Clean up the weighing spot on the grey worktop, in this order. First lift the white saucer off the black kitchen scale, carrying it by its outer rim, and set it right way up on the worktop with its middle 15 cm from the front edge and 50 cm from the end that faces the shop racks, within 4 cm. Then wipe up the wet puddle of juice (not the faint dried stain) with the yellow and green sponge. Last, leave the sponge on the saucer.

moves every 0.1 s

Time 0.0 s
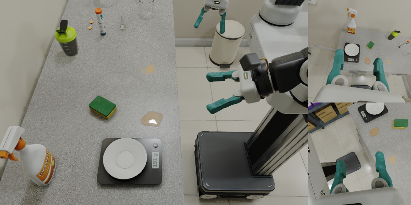C554 R542633421480580443403492523072e607566500 L526608335415552510511500599072e638606300

L500499501500500500460
L498502499498501500460
L494507497496502500460
R501499501 L488514494493503500500
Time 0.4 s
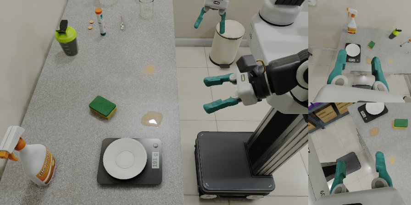C554 R542633421480580443403492523072e607566500 L525610334415552509513503599048e638605299

L482519491490503500460
L477525489487505501481
L473530488484506501500
L471534487482507501500
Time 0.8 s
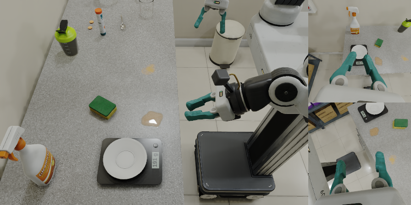C554 R542633421480580443403492523072e607566500 L515621330415553506520522595016e631604297

L471535488482507501500
L472537491482507501500
L474538494481507501500
L478539499481507501500
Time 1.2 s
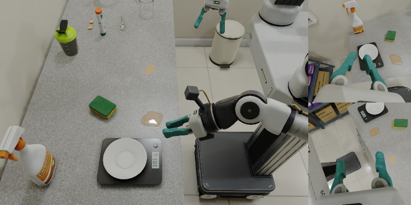C554 R542633421480580443403492523072e607566500 L503636326415553501529545585016e620605294

L484540503481507501500
L490541508481507501500e479524497
L495541511481506501500
L499540513482506502500
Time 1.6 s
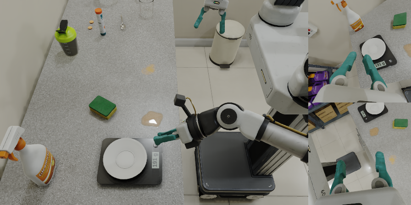C554 R542633421480580443403492523072e608567500 L499652329414552495536565567016e612614293

L502539514482507502500
L505538514482507501500
L507538514481506501500
L505537513481506501500
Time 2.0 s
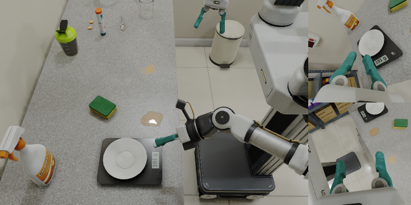C554 R542633421480580443403492523072e608567501 L500668334413548491539580545016e608623294

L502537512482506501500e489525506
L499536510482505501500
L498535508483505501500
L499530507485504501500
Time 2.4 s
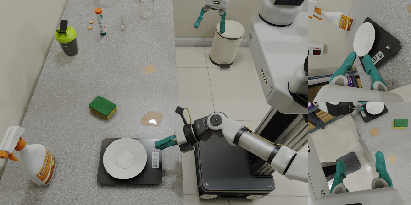C554 R542633421480580443403492523072e607566500 L499683338411544486541589521016e602632297

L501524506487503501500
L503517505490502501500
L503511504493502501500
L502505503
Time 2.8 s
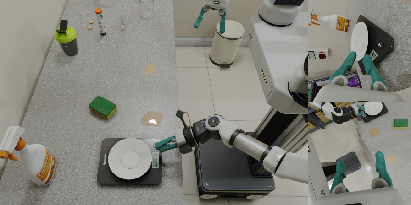C554 R542633421480580443403492523072e607566500 L500690340410541484540591508016e599637299

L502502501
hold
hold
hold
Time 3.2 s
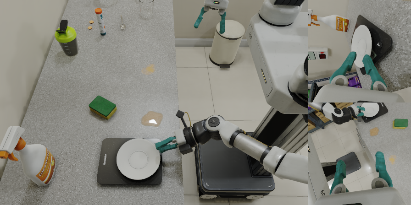C554 R542633421480580443403492523072e607566500 L500690340410541484540591508016e599637299

L500499500499500500500
L502499500
L509499499
L515501498
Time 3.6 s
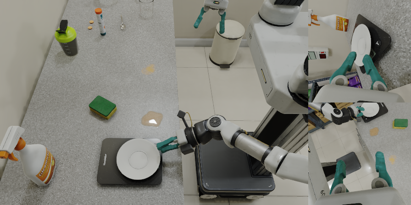C554 R542633421480580443403492523072e607566500 L502690339410541483540591507016e599636299

L514507497
L507514496
L498514497500499500500
L491511498
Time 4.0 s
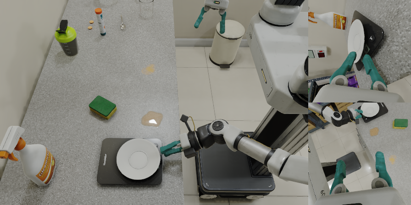C554 R542633421480580443403492523072e607566500 L504695338410541483540591507016e602638299

L488506499
L488503498e494504503
L490501498e495504503
L492500498
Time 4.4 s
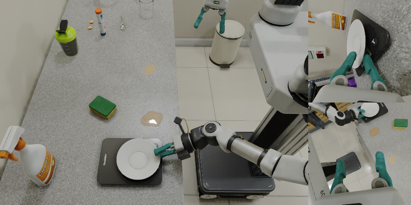C554 R542633421480580443403492523072e607566500 L499697337410541482540591508016e599640300

L496499499
L499499500
hold
L501499501500500500484
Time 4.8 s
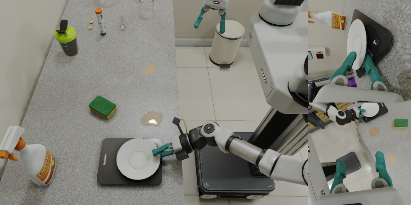C554 R542633421480580443403492523072e607566500 L498697337410541483540591508016e598640301

hold
hold
hold
hold
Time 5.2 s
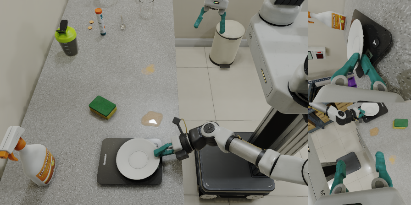C554 R542633421480580443403492523072e607566500 L498697337410541483540591508001e598640301

hold
hold
hold
hold
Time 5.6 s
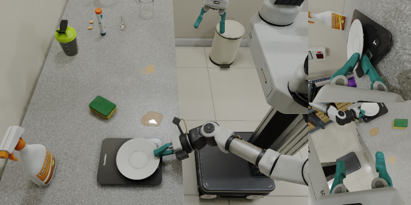C554 R542633421480580443403492523072e607566500 L498697337410541483540591508001e598640301

hold
hold
L502498500
hold
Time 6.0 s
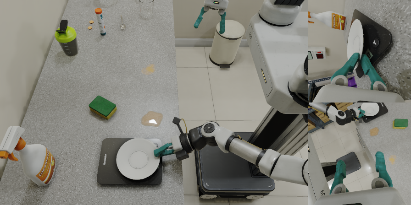C554 R542633421480580443403492523072e607566500 L498697337410541483540591508001e598640301

hold
hold
L501494501499501503500
L501488502499501506500
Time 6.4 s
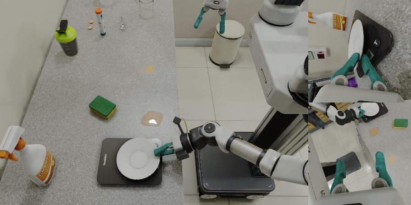C554 R542633421480580443403492523072e607566500 L498695337409539483538592507001e598640300

L501482503498501508500
L500479503498501510500
L500478506498502511500
L500480512498503511500
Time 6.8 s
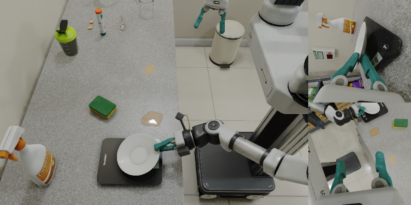C554 R542633421480580443403492523072e607566500 L498688339405527484527596504001e600641300

L500486523499506509500
L500492535500510506500e495508505
L499497544500513503500e489508506
L499499550500515501500e484507507
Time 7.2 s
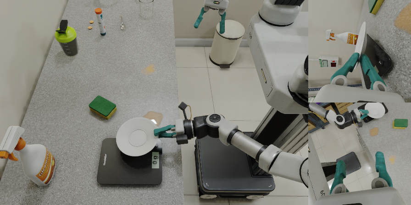C554 R542633421480580443403492523072e607566500 L497685353402521498521598500001e598643302

L499501553500515501500
L500501554500515501500
L500501554500515501500
L500500553500516501500
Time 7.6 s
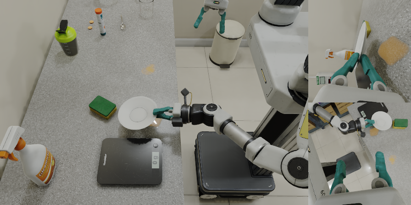C554 R542633421480580443403492523072e607566500 L496686375404520518519598496001e590646306

L500501552500516501500
L501501553500516501500e479508516
L501501553500515500500
L501501551500514500500
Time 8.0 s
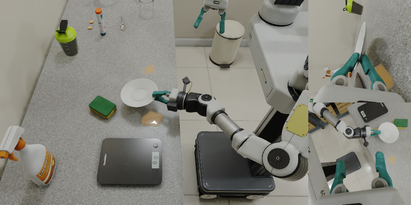C554 R542633421480580443403492523072e607566500 L496687396410520538518598492001e580649312

L501504544500512499500
L502508535499510497500
L502513525497507494500
L502517517495504491500
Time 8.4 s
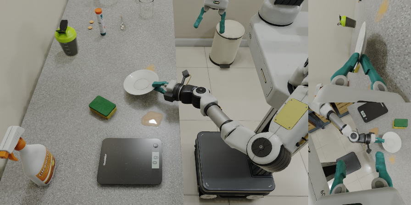C554 R542633421480580443403492523072e607566500 L496692409416526548522597487001e572649318

L501517510494502491500
L501515506495501492500
L501512502497500495500
L501510501498500497500
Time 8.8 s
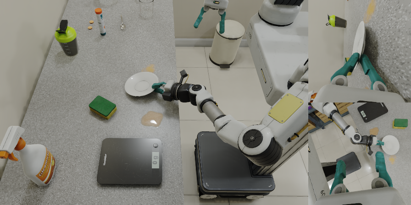C554 R542633421480580443403492523072e607566500 L496698412420537547531593481001e566646322

L501509500499500498500
L501508500499500498500
L502505500
hold
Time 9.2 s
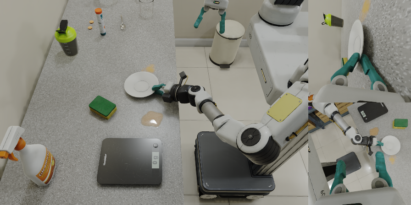C554 R542633421480580443403492523072e607566500 L496701412421539547534592480001e565646323

hold
hold
L501499500500500500510
hold
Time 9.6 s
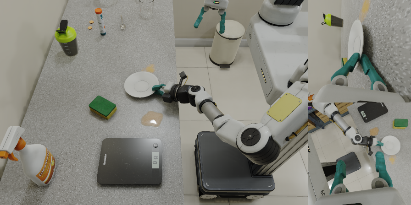C554 R542633421480580443403492523072e607566500 L496701412421539547534592480001e565646323

hold
hold
hold
hold
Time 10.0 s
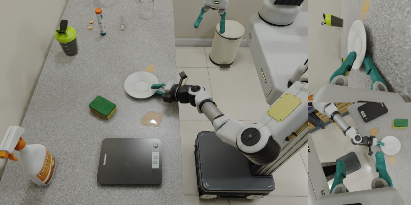C554 R542633421480580443403492523072e607566500 L496701412421539547534592480016e565646323

L503499498
L509498494
L514496492
L517493491e510498488
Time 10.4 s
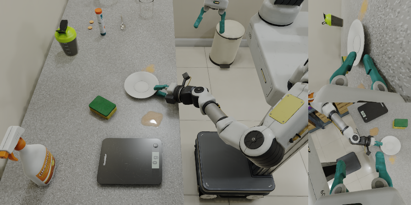C554 R542633421480580443403492523072e607566501 L500700410421539547534592480016e567646321

L515487491499500498500e506490487
L514479492498500496500
L511474493497499495500
L510474494497499494500
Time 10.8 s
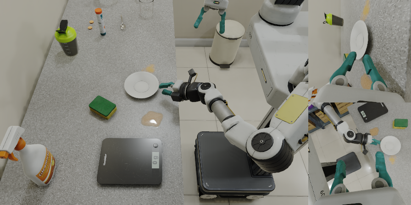C554 R542633421480580443403492523072e607566500 L505692406423545545539589478016e568639315

L509478496497500495500
L507483498498500496500
L504489499
L502495499499500499500
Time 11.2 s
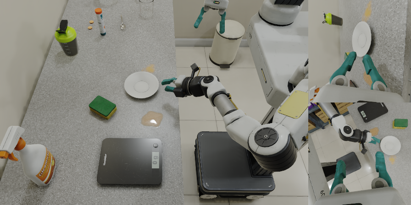C554 R542633421480580443403492523072e607566500 L507686405425549544543587476016e566631313

hold
L501499500
hold
L501499500500500500540
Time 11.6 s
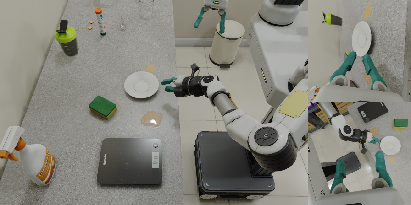C554 R542633421480580443403492523072e607566500 L507686405425550543543587475016e565630313

L498497498502499499540
L494495496504497497540
L490492494507495495540
L486490492509494494540
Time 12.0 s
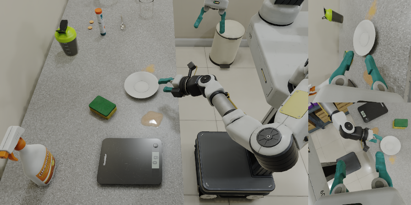C554 R542633421480580443403492523072e607566500 L504684404426551543549586483040e566629312

L482490490512492492540
L480490489513490490519
L479492488514490490500
L477494488514490490500
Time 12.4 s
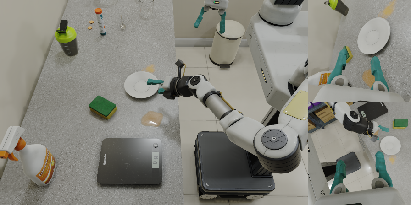C554 R542633421480580443403492523072e607566500 L495681399427553543560579506064e567628311

L477496488514490490500
L476496488514489490500
L476496489514489490500
L477496489514489490500e497502503
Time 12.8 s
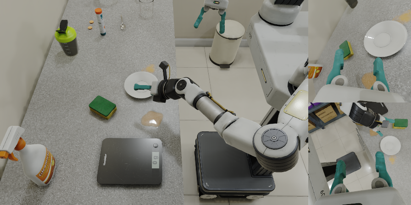C554 R542633421480580443403492523072e607566500 L485680395428555543568567530072e566628312

L476496489514489490500
L475497489514489490500
L475498490514489490500
L475500491513489491500
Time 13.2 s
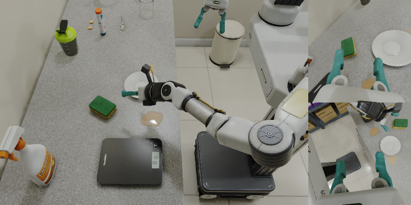C554 R542633421480580443403492523072e608566500 L474680390430557543571548552072e563627314

L474501492513488491500
L474502492514488490500
L475503493514489490500
L476503494513489491500
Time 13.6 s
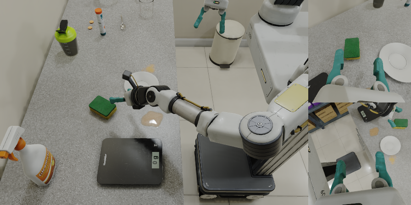C554 R542633421480580443403492523072e608566500 L464681388431558543566526570072e559626319

L476506495513488491500
L478509496513489492500e488505518
L482513497511490493500e491509517
L486515498509492494500e493509516
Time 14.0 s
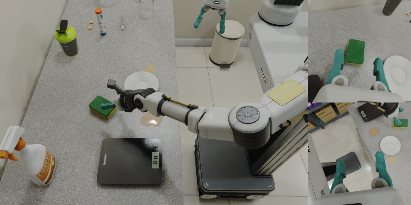C554 R542633421480580443403492523072e608566500 L455685386431558543556506582072e554627325

L491513498506495496500
L494508498503497498500
L498504499501498499500
hold
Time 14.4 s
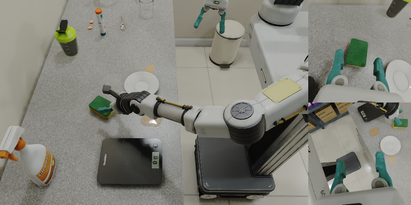C554 R542633421480580443403492523072e608566500 L452688386431559543553501585072e552629329

hold
hold
L498504502500500500500
L493509504
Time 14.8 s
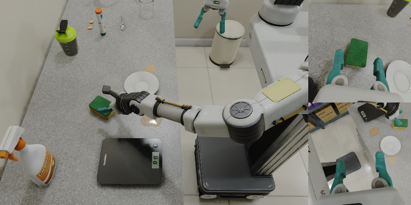C554 R542633421480580443403492523072e608566501 L451690386431559543553501585072e552629330

L490513506
L488514506500499500500
L489514505
L491512505
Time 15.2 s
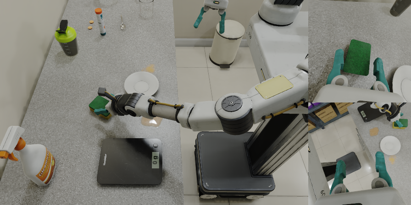C554 R542633421480580443403492523072e608566500 L446696389431559542552500585072e550634338

L493512504
L494512504
L495511503
L497508503500500500500
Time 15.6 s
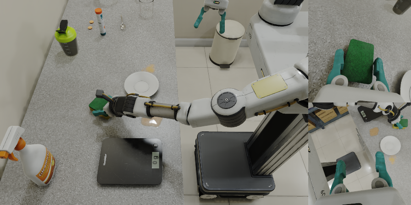C554 R542633421480580443403492523072e608566500 L444700390431559542552500585072e549640347

L499504501
hold
hold
L501499500500500500490
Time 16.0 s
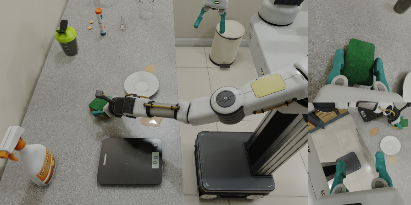C554 R542633421480580443403492523072e608566500 L443701391431559542553500585072e549641350

L501499500500500500490
L501499500500500500490
hold
hold
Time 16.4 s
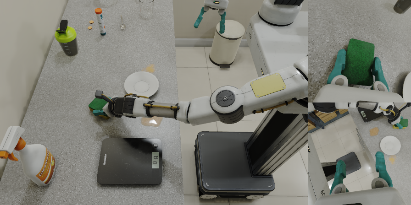C554 R542633421480580443403492523072e608566500 L443701391432559542553500585062e549641350

L502499500500500501490
L502499500500500501490
L502499499500500500490
L501499499
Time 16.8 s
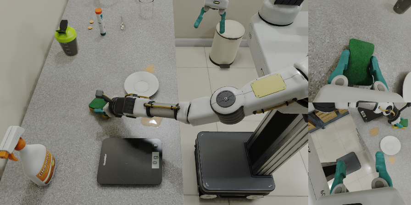C554 R542633421480580443403492523072e608566501 L443701391431559542553500585046e549641350

hold
hold
hold
L502491500
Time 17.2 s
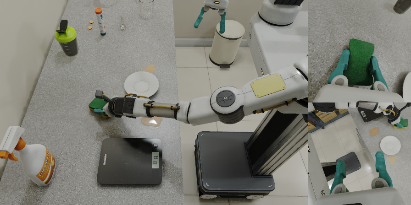C554 R542633421480580443403492523072e608566500 L443701391431559542553500585046e549641350

L503481500
L507470498
L514465496500499500500
L529471493e506466455
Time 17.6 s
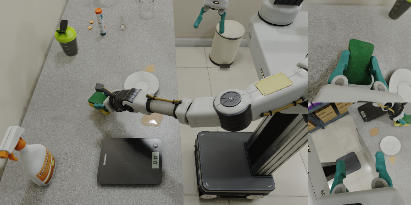C554 R542633421480580443403492523072e608566501 L446690390431559542552501586046e548632340

L545482491e520485448
L555491489e533508447
L558495489501500500500
L559498488
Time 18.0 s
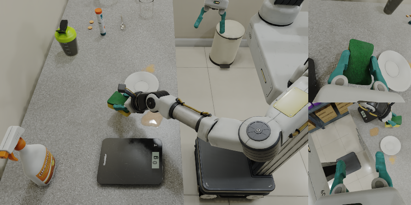C554 R542633421480580443403492523072e608566501 L468687385430559541551500586046e560632319

L558499489501500500500
L554501490
L549505491
L537514493500500500500
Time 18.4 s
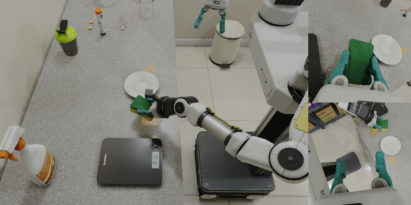C554 R542633421480580443403492523072e607566501 L488688381430558541551500586046e578638307

L525524495
L514528498
L507526499
L504520500500500499500
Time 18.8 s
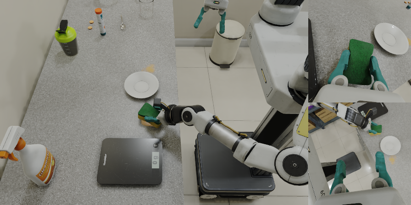C554 R542633421480580443403492523072e607566500 L493699380430558541551500586046e585645307

L502513500
L502507500
hold
hold
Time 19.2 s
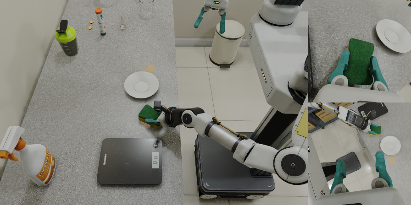C554 R542633421480580443403492523072e607566500 L493701380430559541551500586046e585647308

hold
L499502503
L497504506
L494504504
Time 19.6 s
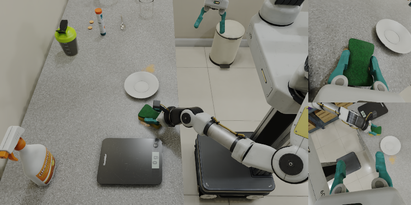C554 R542633421480580443403492523072e607566500 L493702381430559541551500586046e584647309

L491502499
L490501492
L492501485
L502501480
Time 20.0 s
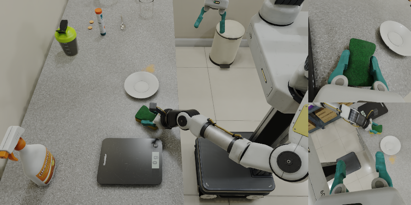C554 R542633421480580443403492523072e607566500 L490702378430559541551500586046e582645309

L512501480
L522501489
L526501502
L523501516
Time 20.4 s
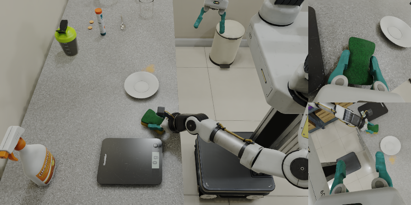C554 R542633421480580443403492523072e607566500 L497702375430559541550500586046e589645306

L514500525
L502501529e497521516
L491501528e488518518
L481501517e480508515
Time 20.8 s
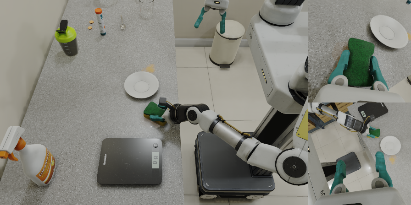C554 R542633421480580443403492523072e607566500 L497702385430559541551500586046e589652310

L474501505e477498509
L473500493e479491504
L476500484e484487499
L486500476e494485493
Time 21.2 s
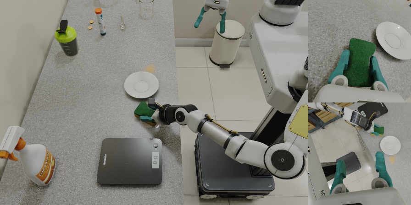C554 R542633421480580443403492523072e607566500 L487702382431559541551499586046e581649312

L497500471e504486488
L511500474e515491486
L521500481e522497487
L528501493e525503491
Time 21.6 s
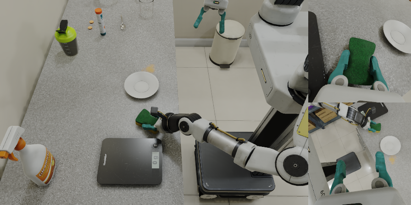C554 R542633421480580443403492523072e607566500 L492702374430559541551500586046e585645307

L529501504e523509496
L522501517e515515504
L514501525e506518510
L502501529e494517515
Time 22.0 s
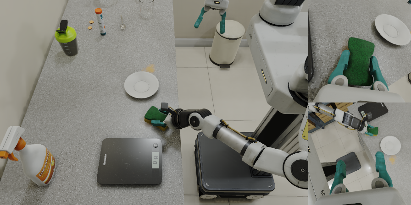C554 R542633421480580443403492523072e607566500 L499702380430559541550500586046e592650308

L491501528e485513516
L480501517e479505514
L474501505e477498509
L474500493e479491503
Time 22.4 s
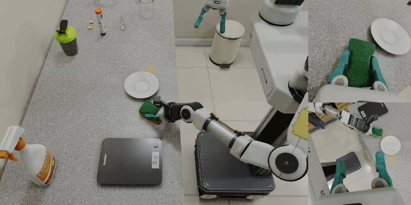C554 R542633421480580443403492523072e607566500 L492702385430559541551500586046e585653313

L477500484e484487498
L486500475e494485493
L495500472e502486489
L500501479e504491491
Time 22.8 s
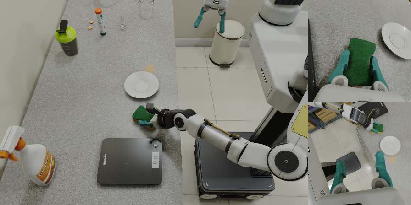C554 R542633421480580443403492523072e607566500 L487702377430559541551500586046e582647310

L501501489e502496496
Le501499499
L501500498499499500500
hold
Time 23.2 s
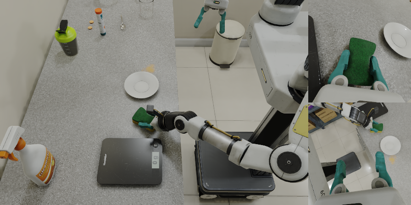C554 R542633421480580443403492523072e607566500 L487702376430559541550500586046e582646309

L500501498
L500501498
L500496499
L500489500500501500500
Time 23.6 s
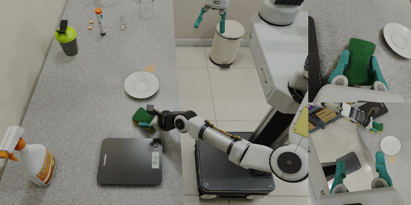C554 R542633421480580443403492523072e607566500 L487701376430559541550500586046e582646309

L500478503500502500500
L500468508500503500500
L498467520499504500500
L496474538499505501500
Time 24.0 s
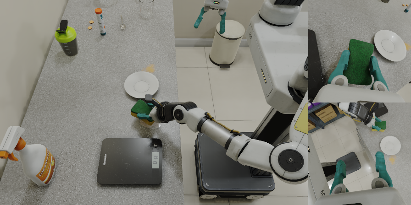C554 R542633421480580443403492523072e607566500 L486690381432559543554500584046e579640307

L494484552500506501500
L494494556500506500500
L494498557500506500500
L495499557500506500500
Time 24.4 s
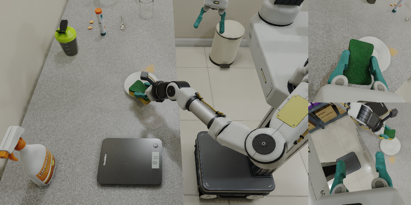C554 R542633421480580443403492523072e607566500 L483688404436559549561500579046e567641317

L495503551501505501500
L496509542501505501500
L498515529500504500500
L500519516500503500500
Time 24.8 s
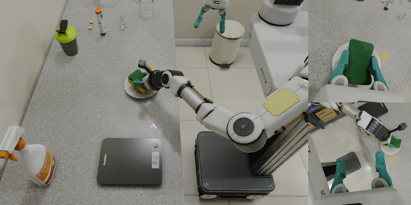C554 R542633421480580443403492523072e608566500 L481693419439559553566500575046e558643329

L501519506500502501500
L501516501
L501510499
hold
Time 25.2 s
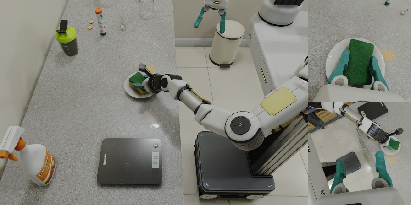C554 R542633421480580443403492523072e608566500 L481698420440559554567501574046e558646332

hold
hold
L501500500500500500526
hold
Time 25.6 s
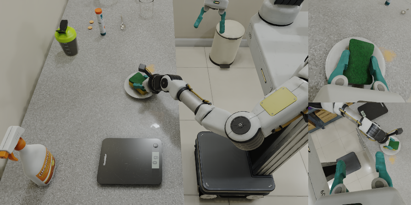C554 R542633421480580443403492523072e608566500 L481699420440559554567501574046e559646332

hold
hold
hold
hold
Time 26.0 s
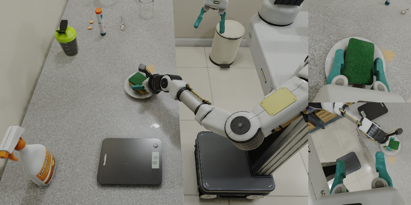C554 R542633421480580443403492523072e607566500 L481699420440559554567501574072e559646332

L502498499
L505493496
L507488493
L509485491
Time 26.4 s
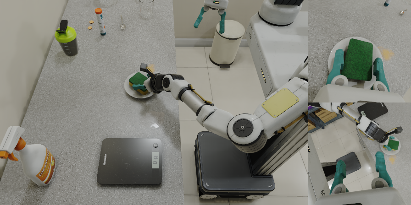C554 R542633421480580443403492523072e608566500 L483696418440559554567501574072e559645330

L510482491e506495486
L511478491e506493485
L511473490e505489483
L512467489e505484481
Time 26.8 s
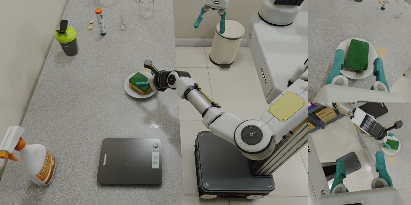C554 R542633421480580443403492523072e607566500 L487687415439559554567501574072e562643324

L513463488e505481481
L512464490e504481483
L510470492e503483487
L508477494e502487491
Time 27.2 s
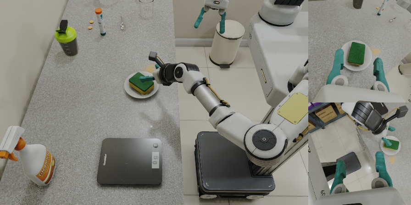C554 R542633421480580443403492523072e607566500 L492674411439559554567501574072e564636317

L505485496e502492494
L503492498
hold
hold
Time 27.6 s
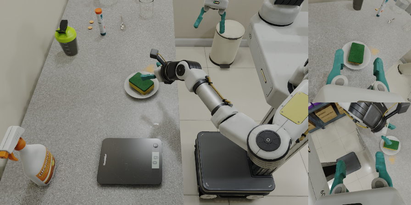C554 R542633421480580443403492523072e607566500 L493671410440559554567501574072e565634315

hold
hold
hold
hold
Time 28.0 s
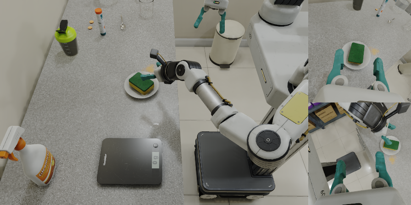C554 R542633421480580443403492523072e607566500 L493671410440559554567501574072e565634315

hold
hold
hold
hold
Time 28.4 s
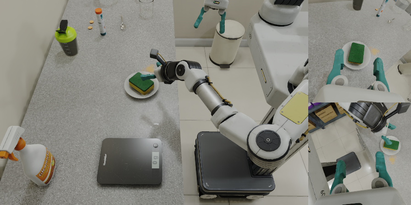C554 R542633421480580443403492523072e607566500 L493671410440559554567501574072e565634315

hold
hold
hold
hold
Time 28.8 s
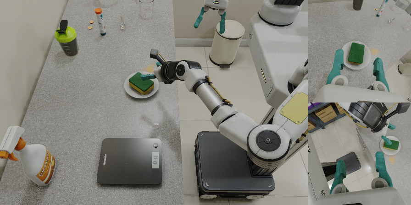C554 R542633421480580443403492523072e607566500 L493671410440559554567501574072e565634315

done
